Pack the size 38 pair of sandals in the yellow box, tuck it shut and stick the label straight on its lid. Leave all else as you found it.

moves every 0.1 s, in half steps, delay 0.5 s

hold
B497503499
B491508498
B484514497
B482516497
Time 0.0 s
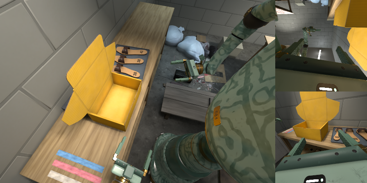C557 R557639376401507492491485598110e629565388 L503640275539507592411477539110e534586218

L504498495 B486513498
B493506499
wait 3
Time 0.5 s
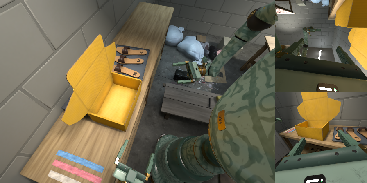C557 R562639370401507492491485599110e634565381 L507640269539507592411477540110e537586212

hold
hold
hold
hold
hold
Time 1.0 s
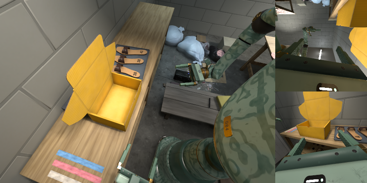C557 R563639369401507493492486599110e635565379 L508640268539508592411477540110e539586210

hold
hold
R498496497503498500500
R491492491507494503500
R483486483513488508500
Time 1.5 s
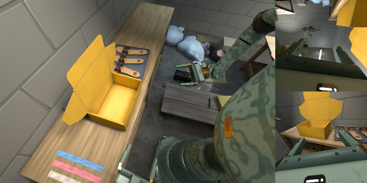C557 R563639368401507493492485599110e635565379 L508640267539508592411477540110e539586210

R476478473519482513500
R472470464524476517500
R469464456532470521500
R467462450540466526500
R468458444546462531500
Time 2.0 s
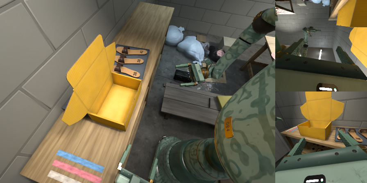C557 R562638367401506490489482598110e635565379 L508640267539507592411477540110e539586210

R472456439554458538500
R478458437560456546500
R483462438564454553500
R490468444568452557500e474492511
R495478452572450564500e472490512
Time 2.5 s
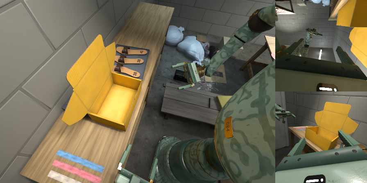C557 R553629355407495464471449581110e631565381 L508640267539507592411477540110e539586210

R499488461575448572500e468488513
R499498474577446578500e466486514
R497510490578446582500e464482515
R491518509579444584500e464480515
R481522528580442585500e466478514
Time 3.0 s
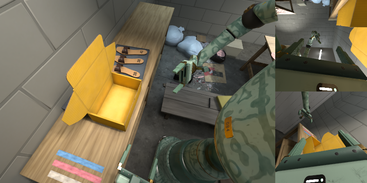C557 R548619339435493424484404523110e623563384 L508640267539507592411477540110e539586210

R470524548580440585500e469478515
R457522564579438584500e469476515
R446516583578436579500e470474514
R435504595580436575500e474474511
R425490602580438571500e476474512
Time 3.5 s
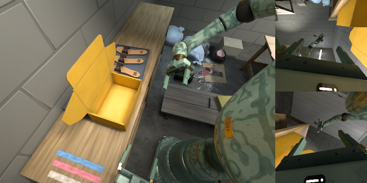C557 R546621336475528407559428463110e614559388 L508640267539507592411477540110e539586210

R417474608578440565500e476472512
R414458607576444556500e480474509
R416442606575448550500e484476509
R418432599573452544500e487476509
R423424592569458539500e489478508
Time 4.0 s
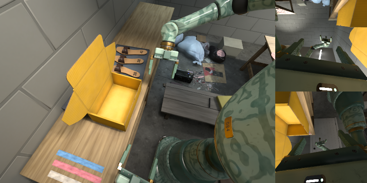C557 R532625358484577438599516494110e606553392 L508640267539507592411477540110e539586210

R433418582565464533500e490478507
R442418570558470527500e492480506
R451424559552474522500e492486503
R460432548544480518500e494490502
R469442536535486515500e495490503
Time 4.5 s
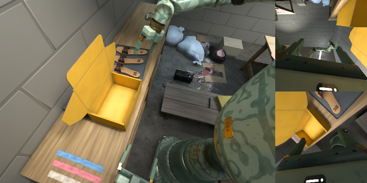C557 R510611387462592488569537563110e601545395 L508640267539507592411477540110e539586210

R478454528527490510500e497492502
R487470516518492504500e498496501
R495484506507496503500
R498496501501500502500
R500498500
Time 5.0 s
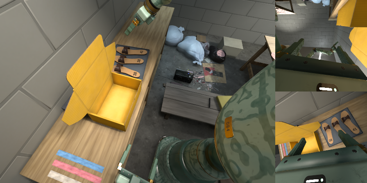C557 R495589405442579521542507590110e599540397 L508640267539507592411477540110e539586210

hold
hold
hold
R502502499
R502506499 L500498500e508508497
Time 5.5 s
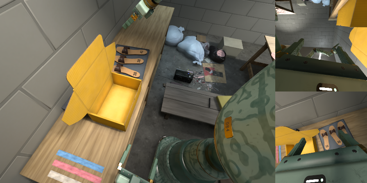C557 R493584408440576525539500592110e598539397 L508640267539507592411477540110e539586210

R500508500 Le515516494
R500510500e499518498 Le520522493
R500512500e500522497 Le520524493
R502518499e500522500 Le520526493
R502520499e500522500 Le521528492
R502522499e500524500 Le522532489
R500524500e500528500 Le522534489
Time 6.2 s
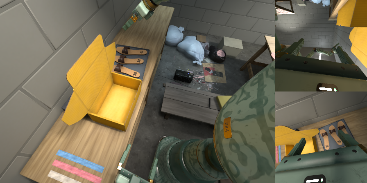C557 R493586408440576525539500592110e598541397 L508640267539508592411477540110e540588209

R500526500e500530500 Le521534488
R500528500e500532500 Le521536488
R502532499e500536500 L500496500e519538489
R502534499e500538500 Le518540487
R500536500e500538500 Le515540487
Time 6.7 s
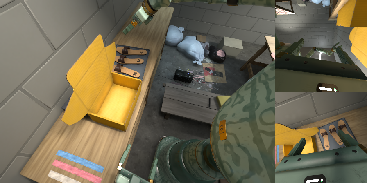C557 R493592408440576525539500592110e598547396 L508640267539508592411477540110e546596207

R500538500e498540501 Le514542485
R500538500e501542502 L501498502e512544486
R502540499e501544502 Le512544486
R500542500e501544502 Le510542486
R500544500e498544501 Le507542485
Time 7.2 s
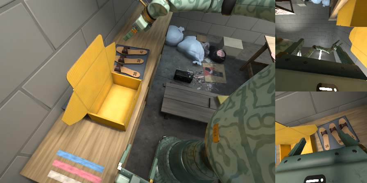C557 R493602408440576525539500592110e598558397 L508640267539508592411477540110e552608203

R500544500e500544503 Le505542487
R502544499e500544503 Le504542488
R502544499e500544503 Le504540488
R500546500e498544501 Le501540487
R500546500e498546501 Le501540487
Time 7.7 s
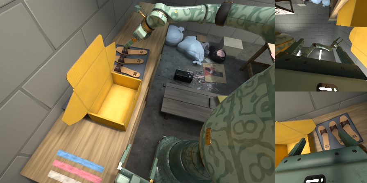C557 R493614408440576525539500592110e598570397 L508640267539508592411477540110e555620199

R500544500e500544503 Le499540488
R501540502e500542503 Le497540490
R500538500e500542503 Le497540490
R502540499e500542503 Le495538489
R502538499e500540503 Le495538489
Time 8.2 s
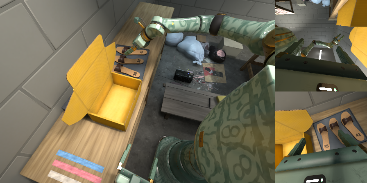C557 R493625408440576525539500592110e598580397 L508640267539508592411477540110e556629196

R500538500e498540504 L502500499e493538490
R500540500e498540504 Le493538490
R502540499e500540503 Le491538491
R502538499e500540503 Le490538493
R500536500e498540504 Le487538492
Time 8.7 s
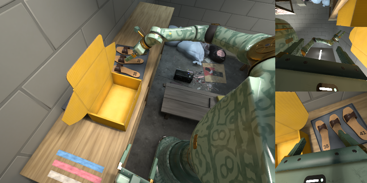C557 R493637408440576525539500592110e598592398 L508640267539508592411477540110e555640193

R500534500e499538506 Le487538492
R501530502e499536506 L499500498e485538493
R500528500e499532506 Le487532495
R502526499e498528504 Le489526495
R502524499e500526503 Le490522497
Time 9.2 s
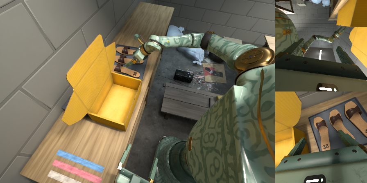C557 R493649408440576525539500592110e598606399 L508640267539508592411477540110e552653190

R502522499e500524503 Le492520496
R500518500e500520503 Le492518496
R500516500e498518501 Le493516497
R500514500e498514501 L500502500
R501512502e500512500
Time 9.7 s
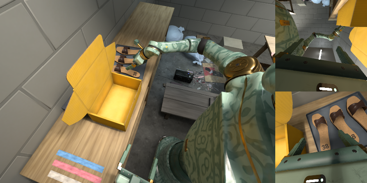C557 R493656408440576525539500592110e598613401 L508640267539508592411477540110e549660188

Re500510500
R502504499
hold
hold
hold
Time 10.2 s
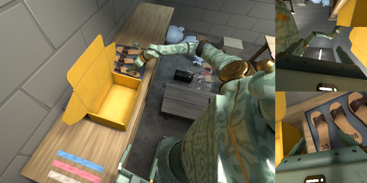C557 R493660408440576525539500592110e598618401 L508640267539508592411477540110e546664188

R494514502500500497490
R487528506498500494471
R482544513496502491500
R479554515495502489492
R479550512496500491500
R481544508498500494500
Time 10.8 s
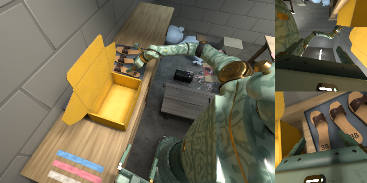C557 R493661408440576525539500592110e597620401 L508640267539508592411477540110e546665187

R483536507
R487532506
R489526505
R492522503502500499460
R497512502502500499460
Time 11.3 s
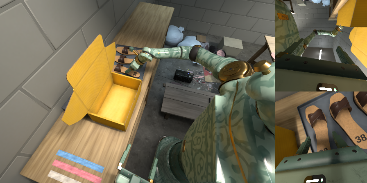C557 R488674411446581523539500592073e589626397 L508640267539508592411477540110e546665188

R499508498500500500460
R500508500500500500490
R501508502499500498490
R501508502499500498490
hold
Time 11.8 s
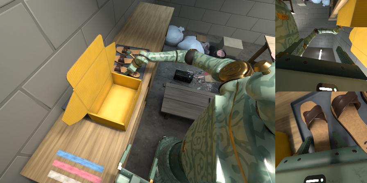C557 R485681413447582523540499592067e585629395 L508640267539508592411477540110e546665188

hold
hold
R502488499
R503464498500500500490
R512442496501494502500
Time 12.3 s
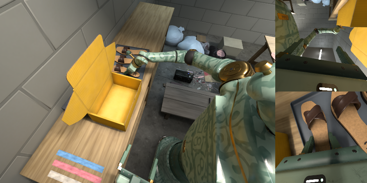C557 R485681413447582523540500592048e585629395 L508640267539508592411477540110e546665188

R527436490501490502500
R544430483501486502500
R557426480501482502500
R561426479501480502500
R561426479501478502500
R559430480503480500500
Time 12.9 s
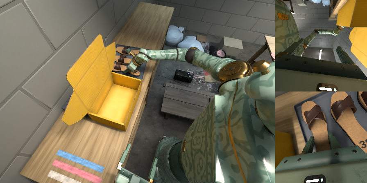C557 R486675412447582523538499592047e587626397 L508640267539508592411477540110e546665188

R553436482503482500500
R538452485501486502500
R526468489498490501500
R514482495
hold
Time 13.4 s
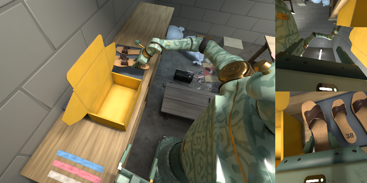C557 R502653406442581514520498598046e607608404 L508640267539508592411477540110e546665188

hold
R495498486501492502500
R488496469504484502500
R479496453504476502500
R474496442502468503500
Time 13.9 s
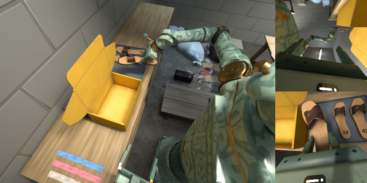C557 R509644403441580509511497599046e613599404 L508640267539508592411477540110e546665188

R473496438502466503500
R474494435504464502500
R474494435504464502500
R472494436503464505500
R472496436503466505500
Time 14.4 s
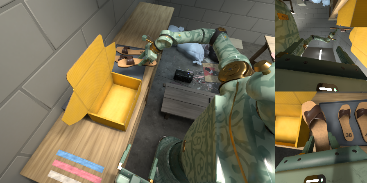C557 R506644397440580504500495600046e611602404 L508640267539508592411477540110e546665188

R471498438504466502500
R464498439504464502500
R457500440502464503500
R451504441502466503500
R448506444504466502500
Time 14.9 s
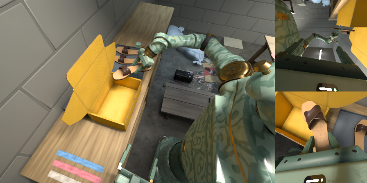C557 R498643380440579485466492594046e601610404 L508640267539508592411477540110e546665188

R446506445505466504500
R444506444503466505500
R445514446502466503500
R448524454502468503500
R459554470502480503500
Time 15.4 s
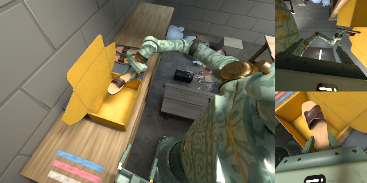C557 R487644364447579468437489577046e584617400 L508640267539508592411477540110e546665188

R472582488501490502500
R483596500
R486594505
R489580505
R493560505
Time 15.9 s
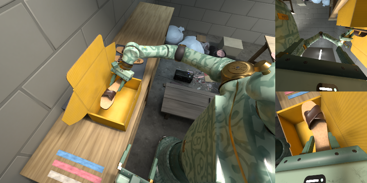C557 R471648350458579455416485552046e563619391 L508640267539508592411477540110e546665188

R496544505
R498532504500502500516
R498518501
hold
R503502500
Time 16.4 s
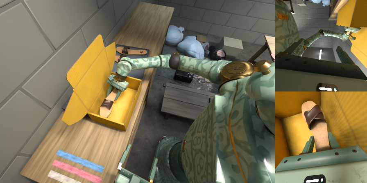C557 R465672348460579453413484547047e558628384 L508640267539508592411477540110e546665187

R503500500
hold
hold
hold
hold
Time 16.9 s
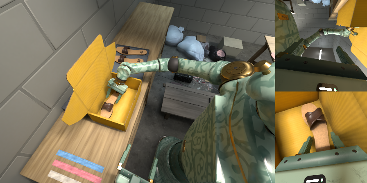C557 R464679349460579453414484548063e558631382 L508640267539508592411477540110e546665187

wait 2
R504478499
R508456497
R512438499
R515426504
R519410509e510468527
R523402511e510464527
R528402519500504500500e519460531
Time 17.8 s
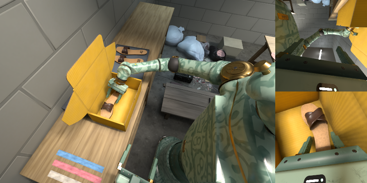C557 R465676349460579454414484548063e559629383 L508640267539508592411477540110e546665188

R532408531497510500503e528462532
R538436547494520499500
R540466557494530499500
R542488563494534499500
R541498564493536497505
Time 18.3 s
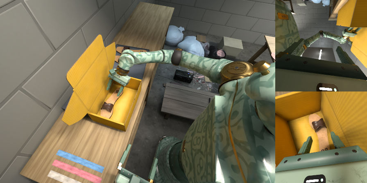C557 R469656350459579454414484548063e561622389 L508640267539508592411477540110e546666187

R541502564492536499500
R541502564493534500500
R541502564494534499500
R539502565494536499505
R538506571494536499500
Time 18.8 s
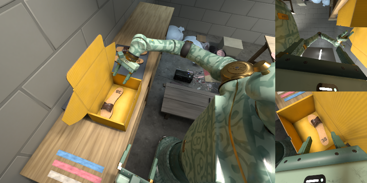C557 R480642363450578461427486567066e575616398 L508640267539508592411477540110e546665187

R537510579494534499500
R529520590494532499500
R522530597494530499500
R514536600496526498500
R510538601497522500500
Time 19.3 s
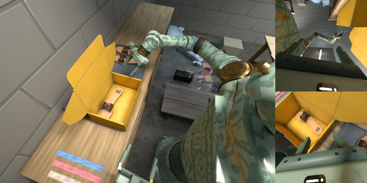C557 R491642381440576476454491588076e595613403 L508640267539508592411477540110e546665187

R507540600497520500500
R506540599497520500500
R505540594497518500500
R507536586500518500500
R505526565500514500500
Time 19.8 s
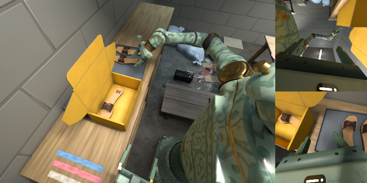C557 R499649409435576491483497599076e606609404 L508640267539508592411477540110e546665187

R503516542500508500500
R501508519500504500500
hold
hold
hold
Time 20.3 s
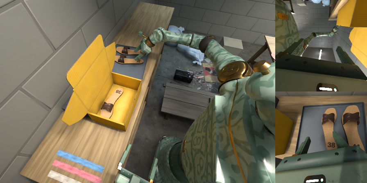C557 R502660434434575501500500600076e602614403 L508640267539508592411477540110e546665187

R492512499500500497500
R482526498500500493497
R470540496500502490500
R466548497501502487500
R469546498502502489500
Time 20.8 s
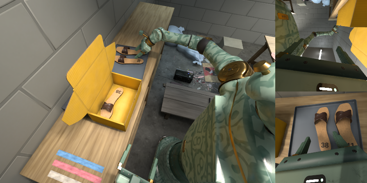C557 R502662438434575502503500600076e601614403 L508640267539508592411477540110e546665187

R474538498
R482534498500500497500
R486532500
R487526499
R490520500500500500460
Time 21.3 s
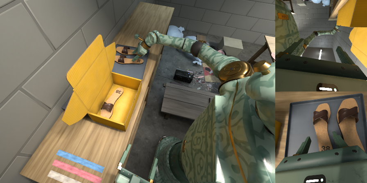C557 R496670437440580502504500600073e592619401 L508640267539508592411477540110e546665187

R496512501500500500460
R500506500500502500460
R500506497500500500490
R500506500502500499490
R500506500502500499490
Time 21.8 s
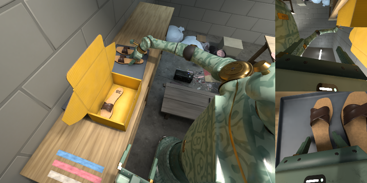C557 R491680437443582502504500600073e581624397 L508640267539508592411477540110e546665187

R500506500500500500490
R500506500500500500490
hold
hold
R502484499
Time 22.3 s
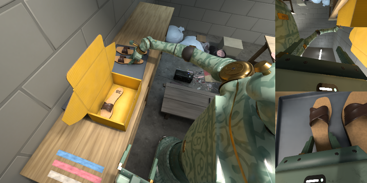C557 R490681437442582503504500600048e581624397 L508640267539508592411477540110e546665187

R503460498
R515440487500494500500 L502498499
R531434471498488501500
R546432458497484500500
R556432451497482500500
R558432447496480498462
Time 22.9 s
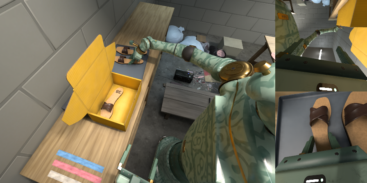C557 R490680437443582503504500600047e582624397 L508640267539508592411477540110e546666187

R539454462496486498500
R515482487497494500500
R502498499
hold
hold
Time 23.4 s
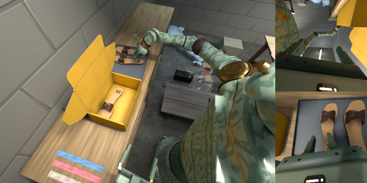C557 R500661428443582495492500600038e600611403 L508640267539508592411477540110e546665187

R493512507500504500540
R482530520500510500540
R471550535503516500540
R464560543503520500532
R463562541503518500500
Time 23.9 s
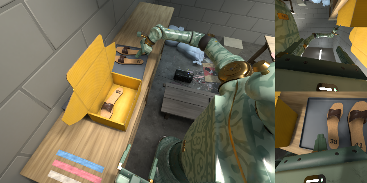C557 R504657424444582492488502599000e602610404 L508640267539508592411477540110e546665187

R467558533503516500500
R475548523
R481538511501506502500
R485530503
R488526501500502500460
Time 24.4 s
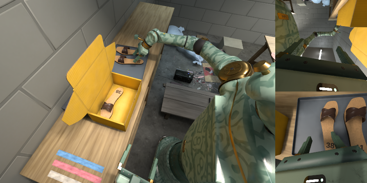C557 R497668432443582499500501600072e592618401 L508640267539508592411477540110e546665187

R494516502502500499460
R497506500502500499460
R500506497500500500490
R502506499500500500490
R502506499500500500490
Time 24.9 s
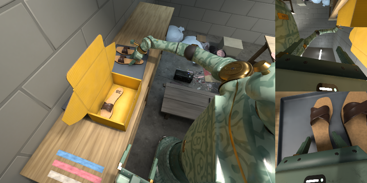C557 R492680437443582503507500600072e584623398 L508640267539508592411477540110e546665187

hold
hold
hold
R502484499
R505460497500498500490
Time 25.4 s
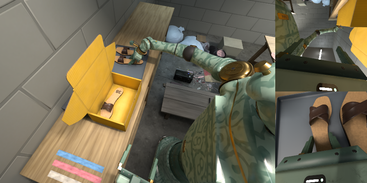C557 R491681437442582504507500600049e583624397 L508640267539508592411477540110e546665187

R515438487498494501500
R530434474498490501500
R546432460498486501500
R554428452497480500500
R558426447497478500500
R558428447497480500500
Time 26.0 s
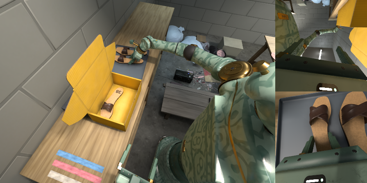C557 R491676436442582503506500600047e586621400 L508640267539508592411477540110e546665187

R556430451496480498500
R552436456496480498500
R539450465497486500500
R525466477500490500500
R514484488
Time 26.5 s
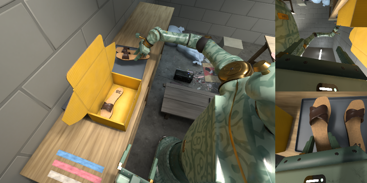C557 R504657424443582494491501600046e605608404 L508640267539508592411477540110e546665187

hold
hold
R500498500498500501500
hold
hold
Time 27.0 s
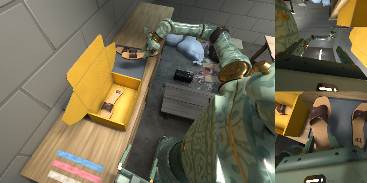C557 R514644415445582485477503597046e614598404 L508640267539508592411477540110e546665187

R494496482500492500500 L497498502499500506500
R488496462499484498500 L495494506498500511500
R478496445497474500500 L490492510500500517500
R473494431497468500500 L486490512499500523500
R473494424497464500500 L485490513497500524500
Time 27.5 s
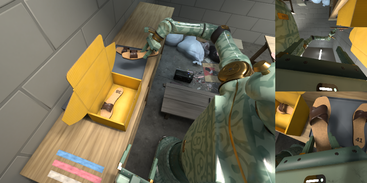C557 R514644415445582484477503597046e614598404 L508640267539508592411477540110e546665187

R472496422497464500500 L485488513498500526500e475500520
R472496422496464498500 L484486516498498528500e476500525
R473494424496464498500 L484488516497498527500e475498520
R473494424497464500500 L483488514497500527500e474496518
R473496424494464499500 L483486514498500528500
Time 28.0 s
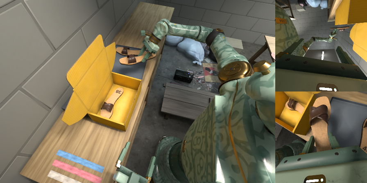C557 R509643401451582472457506590046e605605405 L506638270538515591416465541110e540665190

R470498423494464499500 L483486514498500528500
R468502424497466500500 L483488514498500526500
R467504425497466500500 L483488514498498526500
R467504425496464498500 L484486516497498527500e479496525
R467504425496464498500 L484486516497500527500
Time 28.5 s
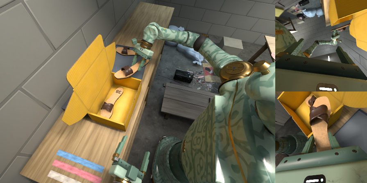C557 R500643380466582454429509570046e588612402 L501635274532525591427445541110e533664196

R465508427497466500500 L482488516498500526500
R466512428497466500500 L480488514500500527500
R471522432497468500500 L483486514498500528500
R485552452497478500500 L483486514497498527500e484494526
R500580473498490501500 L483484514497498527500
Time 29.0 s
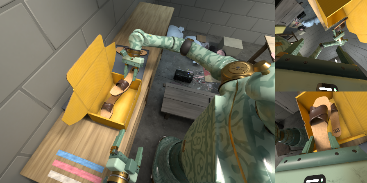C557 R492644362484580443411513544046e571614397 L497632278525534591442430542110e528663200

R512594489498496501500 L484484516498500528500
R515594494 L484486516498500528500
R512580496 L482486516498500526500
R510560497 L482484516498500526500e489494530
R509542499 L485486513497498524500e495496531
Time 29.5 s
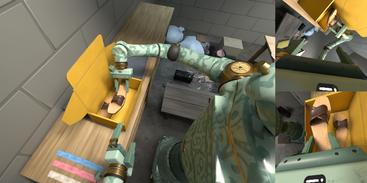C557 R483651344503579439402515515046e553615387 L491629282515540590461419543110e523661206

R507530500502500499516 L488488511498498521500e495498523
R504518499 L491490509500500517500
L492494506500500510500
R500500500 L497496502499500506500
hold
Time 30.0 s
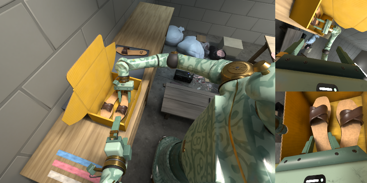C557 R486675342504579438402515513046e556626383 L486624287503545589485412545110e518659215

hold
hold
hold
hold
R497480500 L496498501498502504500
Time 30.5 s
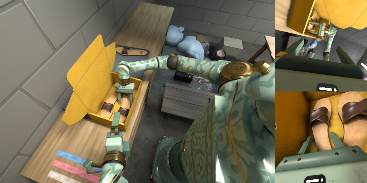C557 R487679342504579439402516513062e556627383 L484623289498546589495411545110e517658217

R494458502 L487496502494504509500
R493440507 L477494502490506517500
R495428511e495474511 L472492502488510521500
R493414515 L471490504486510522500
R491402519 L468490503485510523500e465470510
R495398523498504501500 L467490501486510525500
R499404530498510501500 L468490503486510525497
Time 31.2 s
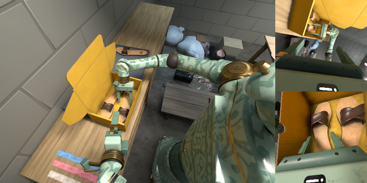C557 R486671343504579439402516513062e555623384 L481622290497549587503413549110e514656217

R508420539500520503500 L468490503485510523500
R517440544499530506500 L468488503485510523500
R521458547499534506500 L466488504486510525500
R524470547499534506500 L466490504486510525500e481472518
R522474545499534506500 L467490501485510523500e482474520
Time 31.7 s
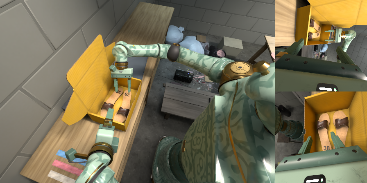C557 R484648348502579438402515516062e554614387 L473620291494558581525422558110e506649219

R522474545499534506500 L467488501485510523497e483474517
R524474547499536506500 L466488504486512525500e486474518
R524474547500536507503 L466488504486512525500e487476519
R517472549500534507500 L467488501486510525500e489478520
R507470554499534506511 L464488501486508525500e489478520
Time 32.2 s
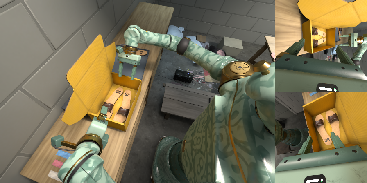C557 R489635360480578441410510543062e567611396 L463618292488567573547439564107e499641221

R488466560499534506500 L465488503485510523500e492478520
R473462566499534506512 L466488504485510523500
R456456573500534507500 L465488503486510525497
R446454575500534507512 L467488501486510525500
R442456573500532507500 L467488501486510522500
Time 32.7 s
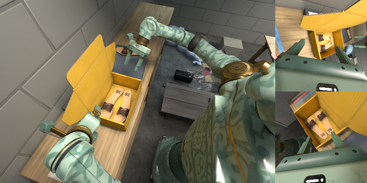C557 R494626375455576453432505573073e586609403 L453614293478573564567464565104e495633228

R444460566502530506504 L471488504488508521500
R459470549501522504500 L480490502492506516500
R474478533500514503500 L488492501495504511500
R487488516501508502500 L494496499496502505500
hold
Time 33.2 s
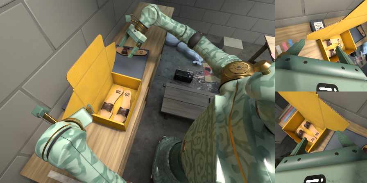C557 R485616393440573468456503590097e584606403 L444612294468576557578487561104e493628232

hold
hold
hold
hold
hold
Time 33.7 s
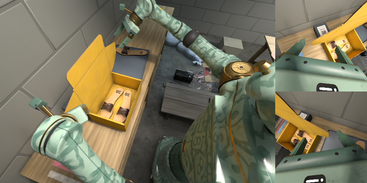C557 R477610403434572478470501595101e576603401 L440610295463576554582499558101e492625233

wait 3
R495506496 L498506504
R487514492 L494514509
R477524489 L489524515e510514515
R471530486500500500496 L483530522501500502496
R468534486 L481536525
R467536484501500502497 L480538524
R470534485 L483534522500500500497
R474528487 L487528519500500500495
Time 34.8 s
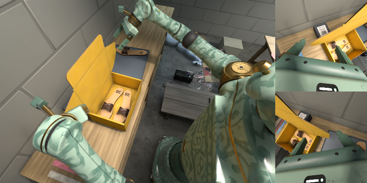C557 R474614402434572478470501595101e574604400 L438613297463576554581499558101e493626235

R481520491 L490520514
R488512494500500500497 L494512509501498502500
R499506498500502500500 L500504500501496502500
R507500500500504500475 L507500495500494500475
R518498502500506500500 L512498489500490500500
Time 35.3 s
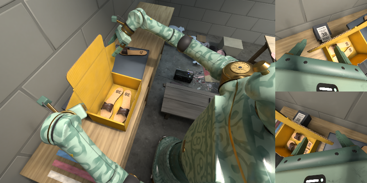C557 R465623399434572478469501595094e568609397 L433623303463575554581499558092e495628237

R523498498500508500487e525514507 L520496491501488502490
R529498496500512500500 L525498487500484500500
R531498488500514500486 L531498492500480500488
R534496483500516500500 L535496495500478500500
R534498476500516500488 L539496499500478500489
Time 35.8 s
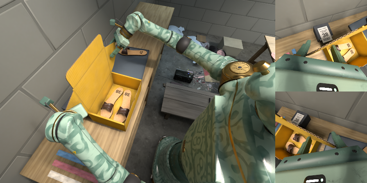C557 R464625398433572480472501596067e567610397 L433625304460575553579499561068e496629237

R531498471500516500500 L540498504500476500500
R529498468500516500490 L540498508500476500491
R523498464500516500500 L539498514497476500500
R519498457500516500495 L535498519497474500492
R515498452 L533496523500474500500
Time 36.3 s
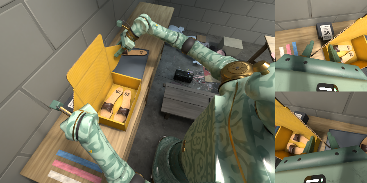C557 R473625395431572490486501599032e578613400 L441625301450575544566499576038e501636239

R510498449500502500510 L532496524500476500493
R504498450 L528498526500476500500
R500498456500498500508 L524498530500478500485e516488533
R499498461 L518498529498480501500e508486526
R497498468500496500503 L512498524498482501500e501484519
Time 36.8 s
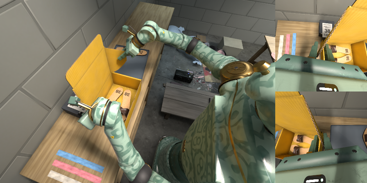C557 R479625385430571499499500600018e582613401 L451625304442575531546500589022e508639248

R496500473 L511498522500488500500e499484513
R498500480500496500500 L510498517501492502500e497490507
R508504487500492503500 L513504508503496508500
R517508490500486507507 L517510500506500515500
R529516489503478510500 L525516494507502524500
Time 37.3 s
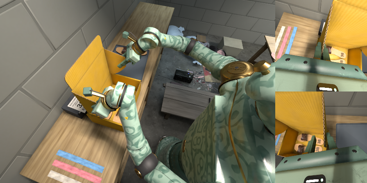C557 R479625375430571499499500600039e579614400 L456624311437575518528500596003e512637256

R536522489505472511503 L531522492509502530500
R539528489506470513500 L533528491510502535500
R538532488505470514504 L530532491509502533500e491530428
R536534489506470513500 L527534490510502532500e489522432
R533536491509470513500 L526538492510504532500e492518437
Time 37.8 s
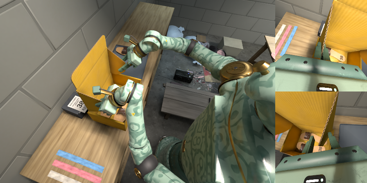C557 R480626370428569493490499600046e580616400 L459626313429569517522499598003e512637255

R530538494509470513503 L523540491508504531500e493514441
R528540495509470513505 L520540491506506530500e493508449
R523538498510474510500 L516538491505506528500e494504457
R517532500509478509500 L511534492505504524500e496504471
R509518499506486505500 L505520497503502510500
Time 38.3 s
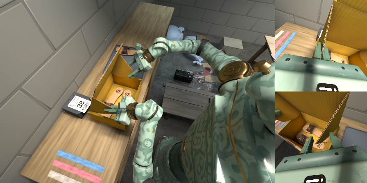C557 R491636367424561476461488591054e600616402 L467635310410535524524496597003e509648233

R503506498
R500500497500500500500
hold
hold
R513490505
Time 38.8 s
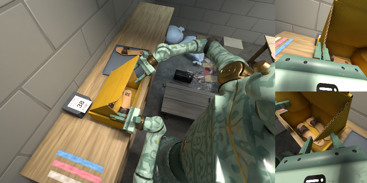C557 R497645367426556464444477580059e607614402 L471643308405509529529498596003e507649223

R529478514500498500500
R543464523500496500500
R550456529502494499500
R541452530504486499500
R525450529507474500500
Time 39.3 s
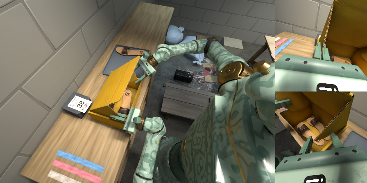C557 R498644367426556464444477579059e609612403 L471643308405509529529498596003e507649223

R513450525508468501500
R505448521508466501504
R493444517508466501500
R477438516510468500511
R460432509509472499500
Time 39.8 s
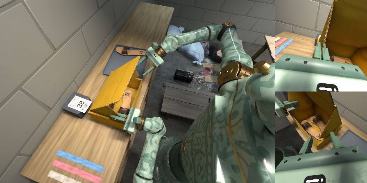C557 R508633374431558458435475572059e618592403 L471643308405509529529498596003e507649223

R444426500507476500508
R436426496507478500500
R435428492507480500506
R440438474506484501500
R449454455506488501500
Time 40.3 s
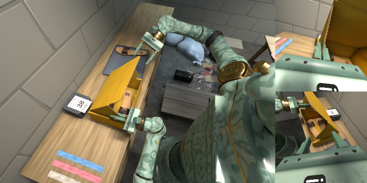C557 R506618379444561444418470549071e609605404 L471643308405509529529498596003e507649223

R464478439503494500500
R482498429
R492506440
R497506458
R511514477
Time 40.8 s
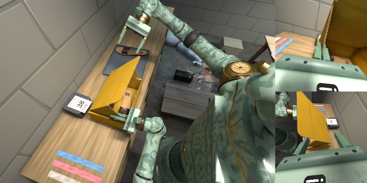C557 R490600376455564437410468531085e577604402 L471643308405509529529498596003e507649223

R524524488
R530532494
R529538492
R521546495
R512552496
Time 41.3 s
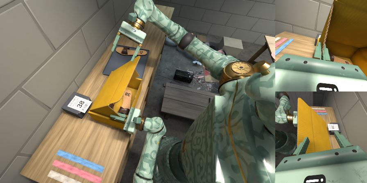C557 R486600361456564437410468529085e569605399 L471643308405509529529498596003e507649223

R503554500
R496550501
R488548504
R482546506
R485534506
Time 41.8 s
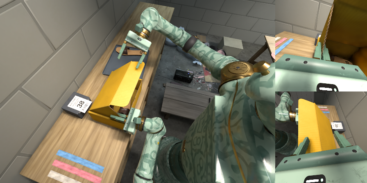C557 R492609359456564437410468530084e577610400 L471644308405509530530498596003e507649222

R490520503
L502500499
hold
hold
R498502501501500502460
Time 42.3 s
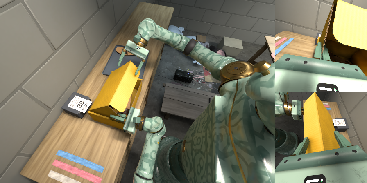C557 R490621360457564437410468530085e579615400 L471644308405511529529498596003e507649223

R497502502501500502460
R497502502501500502462
hold
hold
hold
hold
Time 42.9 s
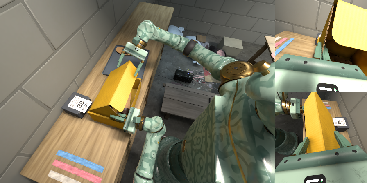C557 R489623360457564437410468529079e579616399 L471644308405511529529499596003e507649223

hold
R500504500500500500490 L504498499503502500527
R500504500500500500490 L508496497503502498500
L523494494501504494500
R500502500 L541496488497508490500
R506502501502498499500 L559494483496512483500e518518484
R511504502501494502510 L569492476493514480500e523520484
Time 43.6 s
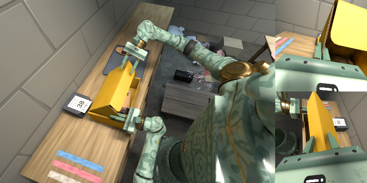C557 R489623360456564437410467529043e579616399 L471644308405510528528499596003e507650223

R517516500501494502500 L551492461491516477500e513512464
R520532498502498503500e527520500 L523492447491518477500
R521544495506500515500 L498494438497518475500
R522548497507500527490 L483496441503516473500
R524548495508500531500 L482494457511508475500
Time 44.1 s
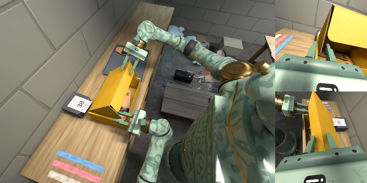C557 R489623360457564437410467529037e579616399 L479643306408518534534498594030e510652220

R521548495509500530500 L484494474523500477500e497484451
R519546496508500529500 L486496483528496478500e502488457
R515540497507502527500 L484496482528494480500e504492460
R509528499506502518497 L484496482528494480500e507492461
R506514501503500508497 L484496484527494479500e508492463
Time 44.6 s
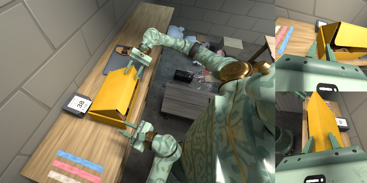C557 R496632359449560438415453524043e594622400 L484641291422540548549490587030e509651201

R507506500502502503500 L481496487527496479500e507490465
R513506498500506500509 L478496493527496479500e504488468
R518512497500506500500 L471498504525498477500e497486475
R519520496500502500510 L460500513524502475503
R520534493 L450502523523506474500
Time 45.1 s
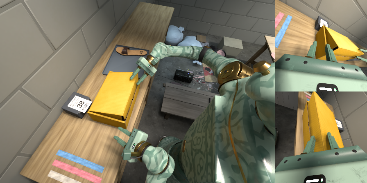C557 R499642358437551442428434521041e605626398 L480640286429543555541462583030e510649192

R523544494500500500514 L443502533521508475505
R523550494 L440502540520510473500
R517548496500500500510 L438500541520512473503
R509540499 L438502541520512473500
R506528501 L438502541520510473500
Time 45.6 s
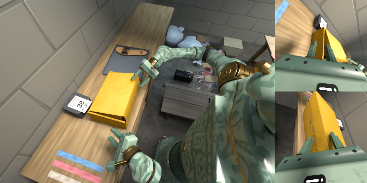C557 R503645357434551445429433523061e610625398 L472639286437543565528435571030e510645185

R513508511 L438502541520510473500
R521492527 L438502541519510475504
R533478543500500497500 L440500540520510476500
R537470555499502496493e536456509 L443500538518510477500
R520458557496502488500 L458500530514508482500
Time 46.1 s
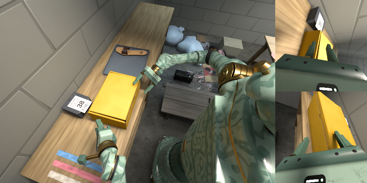C557 R507658356434550444430433523086e615629395 L454640298457543580512416552036e501639191

R499448550495502479488 L473500521509506489500
R478444542494504475500 L488502511
R471448538493504473493
R470450534493504473500 L502498499500500500500
R470452531494504475497
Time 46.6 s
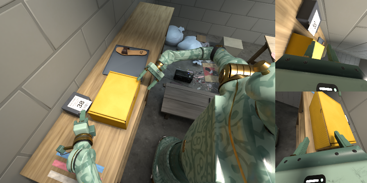C557 R514655364434551445429434523082e622621397 L439640308473537589496407537040e495634201

R477460523498504480500
R483472514498504487500
R492486506498502494500
R498494501
hold
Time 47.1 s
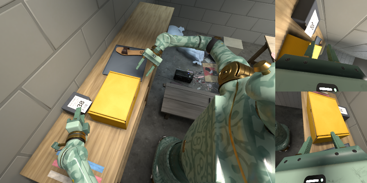C557 R509641376446562443416454530063e611613402 L435640311478534591492406533040e494634206

hold
R496498498500500497497 L497516502507500503500
R490498497499500496492 L493532507515500504500
R485498496498502494500 L489548513523500505500
R482498496500502493492 L486558515527500508500
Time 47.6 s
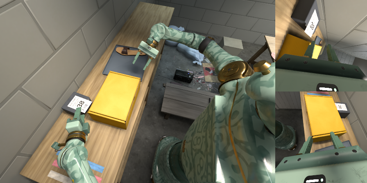C557 R506635380452566443413465533060e602614403 L435640311478534591492406533040e494634206

R477498492499502491500 L486564515527500508500
R474496491497502490491 L489564515522500507500
R471496491496502488500 L491560519513500505500
R469496490498502487494 L493548522
R470496492498502487500 L494528529501498502500
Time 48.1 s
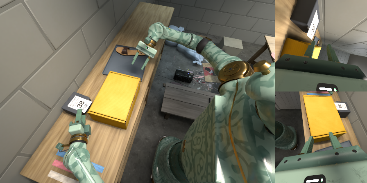C557 R503635379454568443411469534044e597615402 L433650313477519596495402518040e501643214

R475496493497504490495 L491512533
R481498494497502492500 L490500534
R487498495498502494500 L494498529497500500460
R489496495499502496500 L496500518
R493498497 L497500507500500500500
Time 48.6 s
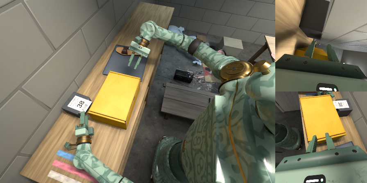C557 R494634377461571441409481537029e584615401 L430664319477506597498400506040e505645231

R496498498502500499500
hold
hold
hold
L500506500
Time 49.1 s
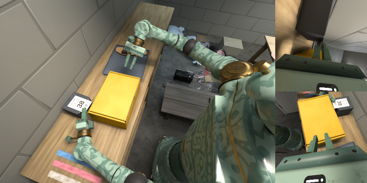C557 R491634376464572441409486539024e579615400 L429664325477507597499400506001e502638238

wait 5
R498502501
hold
R500500500
hold
R500500500499500498495 L500504500
R494500499 L503492498
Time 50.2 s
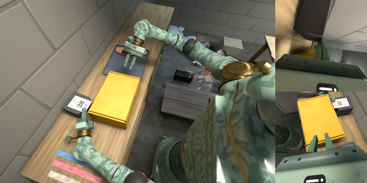C557 R490634376464572441409486539024e578615399 L429664325477506597499400506000e502637239

R489498498499500496495 L508478497
R487496495498502494500 L509460496
R483496493497502492495 L508444494
R478498493499502491500 L508428497
R475498493499502491493 L507420500e483494456
R480496492499502491500 L509418499e478486459
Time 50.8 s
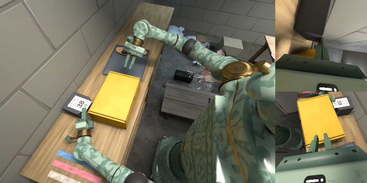C557 R489634376465572440409488539014e576614399 L429663325477507597498400506000e503640236

R485496493500502493500 L508424497
R489496495499502496500 L505442497
R492498499499502496500 L503464498
L502482499
hold
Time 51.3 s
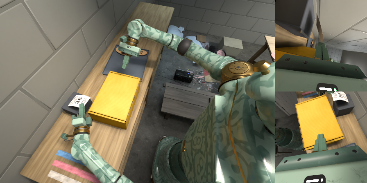C557 R483634375470574439409496540000e567612396 L431645325476507597498400507000e500641225

hold
hold
hold
R502498499
hold
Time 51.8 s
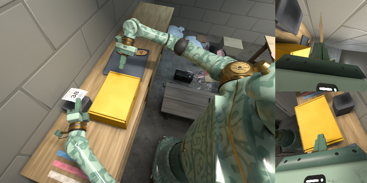C557 R481633374473574439409501542000e564611395 L432634324476507597498400507000e498638222

hold
R502500499
hold
R500500497 L503498500
R499500491 L519498499
R496504481 L538500498500498500500
R492508471 L564500497502496499500
R489510464 L584498497503496498500
R488512455 L594498497503496498500
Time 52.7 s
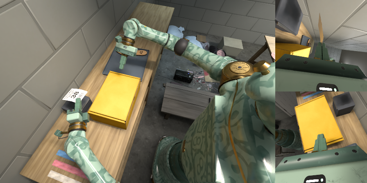C557 R481633374472574439409500542000e565611395 L432634324477507597498400507000e498639222

R485516447 L599498498503496498500e541542468
R483516446 L601498497504498499500e565564491
R482516444 L598496497504496499500e578568506
R483516446 L598496497503496498500
R486514449 L594500497503496498500
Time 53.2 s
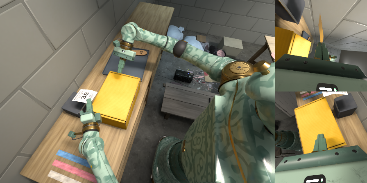C557 R479636367473575439409500542000e563613394 L447634323474506596497400506000e500643213

R487514458 L572518498502496499500
R489512466e487518482 L546536499502496499500
R492508474 L522548499500498497500
R493504480 L506552501499500496500
R493506473 L503544500496500488500
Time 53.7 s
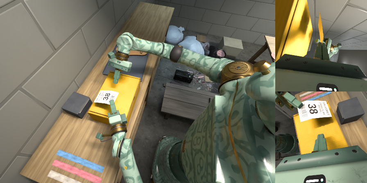C557 R473640352473575439409500541000e558618389 L474634322470504595495400502000e518658209

R490512458 L504534499494500482500
R488518445 L503524498496500483500
R487522443 L502516499496500488500
R489526454 L502508499497500492500
R492526469
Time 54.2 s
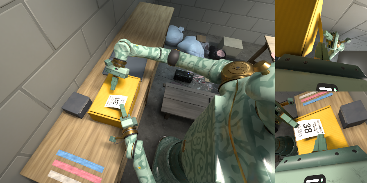C557 R470643344472575439409500542000e555621385 L482645322468505595492400502000e531665209

R497522485
R499520496 L500498500500500500513
R500514500 L500494500
R500508500 L500488500
L500492500
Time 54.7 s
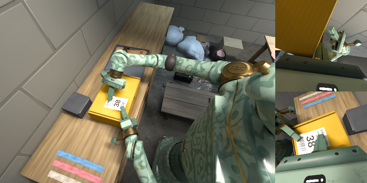C557 R467649331473575439409501542000e550625379 L483650321469512594480402506000e533666209

R500506500500498500500 L500496500
hold
L500498500
hold
hold
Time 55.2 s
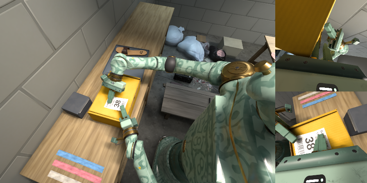C557 R466652330472574439409500542000e550627378 L483648321469512594480402506013e533666210

hold
hold
hold
L498500501
hold
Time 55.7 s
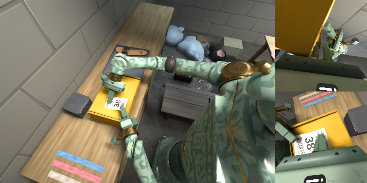C557 R466652330473574439409500541000e550627378 L483648321469512594480402506013e533666210

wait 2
L506498484
L510496466
L511490453
R502504499 L511484446
R506494498 L503468439
R515482497 L493456431499502498522
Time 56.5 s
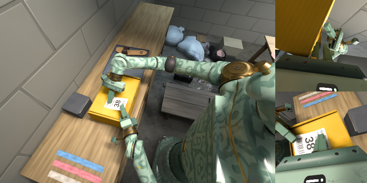C557 R466652330473574439409500541000e550627378 L483648321469512594480402506013e534666209

R536482492 L473452431493502497500
R551494486e534522517 L455454436488500496540
R537512491e529524509 L437460449484500494500
R517520496 L424468458478500493534
R504516499 L423474464478500493500
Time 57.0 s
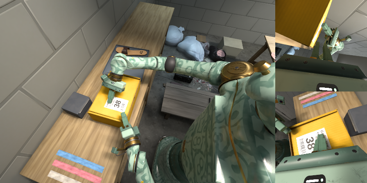C557 R467652330473574439409500541000e550627378 L485644308469512594480402506013e535665198

L432478467481500494513
R506492498 L451482476487500495500
R517480496 L467486484490500497500
R536482492 L485492493
R552496487
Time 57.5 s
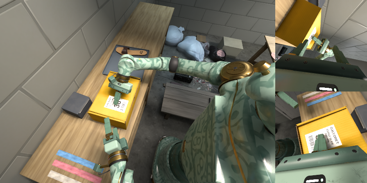C557 R475653328473574439409500541000e557631381 L469632292470528591476405521098e513648184

R539512489
R517520496 L500500500
R503518498
R500506500
R500484500
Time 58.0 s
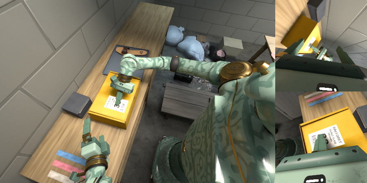C557 R479650327473574439409500541000e559631383 L459628287472537588472408529110e507641183

R501462504500502500512
R504448527500504500500
R509448555500506500519
R511456581500510500500e530476532
R512468597500512500518
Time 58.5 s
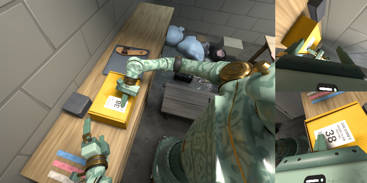C557 R484653325473574439409500541000e563633384 L459628287471537588473408529110e507641183

R514472600500512500500
R514472603500514500519
R514472603499514498500
R514472603500512500518
R514472603500512500500
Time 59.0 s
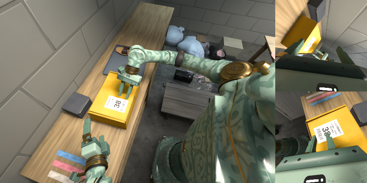C557 R486641336469574441411500546031e566627390 L459628287471537589473408529110e507641183

R513472601502514499517
R512472597502514499500
R514476588500512500506e514478510
R511482568500508500500
R507488544502506499500
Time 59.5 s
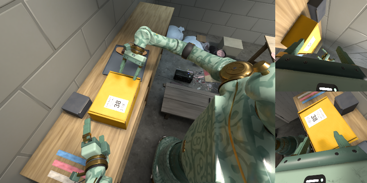C557 R490634364462574444417500556087e578619398 L459629287471537589473408529110e507641183

R502494520
hold
hold
hold
hold
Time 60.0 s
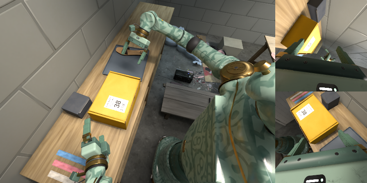C557 R494627389457574449424501565110e584612402 L459628287471537588473408529110e507641183

L502498499
hold
hold
hold
hold
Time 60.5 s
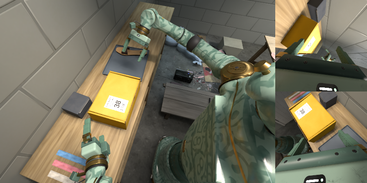C557 R495626392456575450425500566110e584611402 L459629287471537588473408529110e507641183

hold
hold
hold
hold
hold
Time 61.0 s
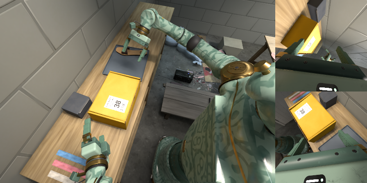C557 R495626391456575450425500566110e584611402 L459628287471537588473408529110e507641183

done
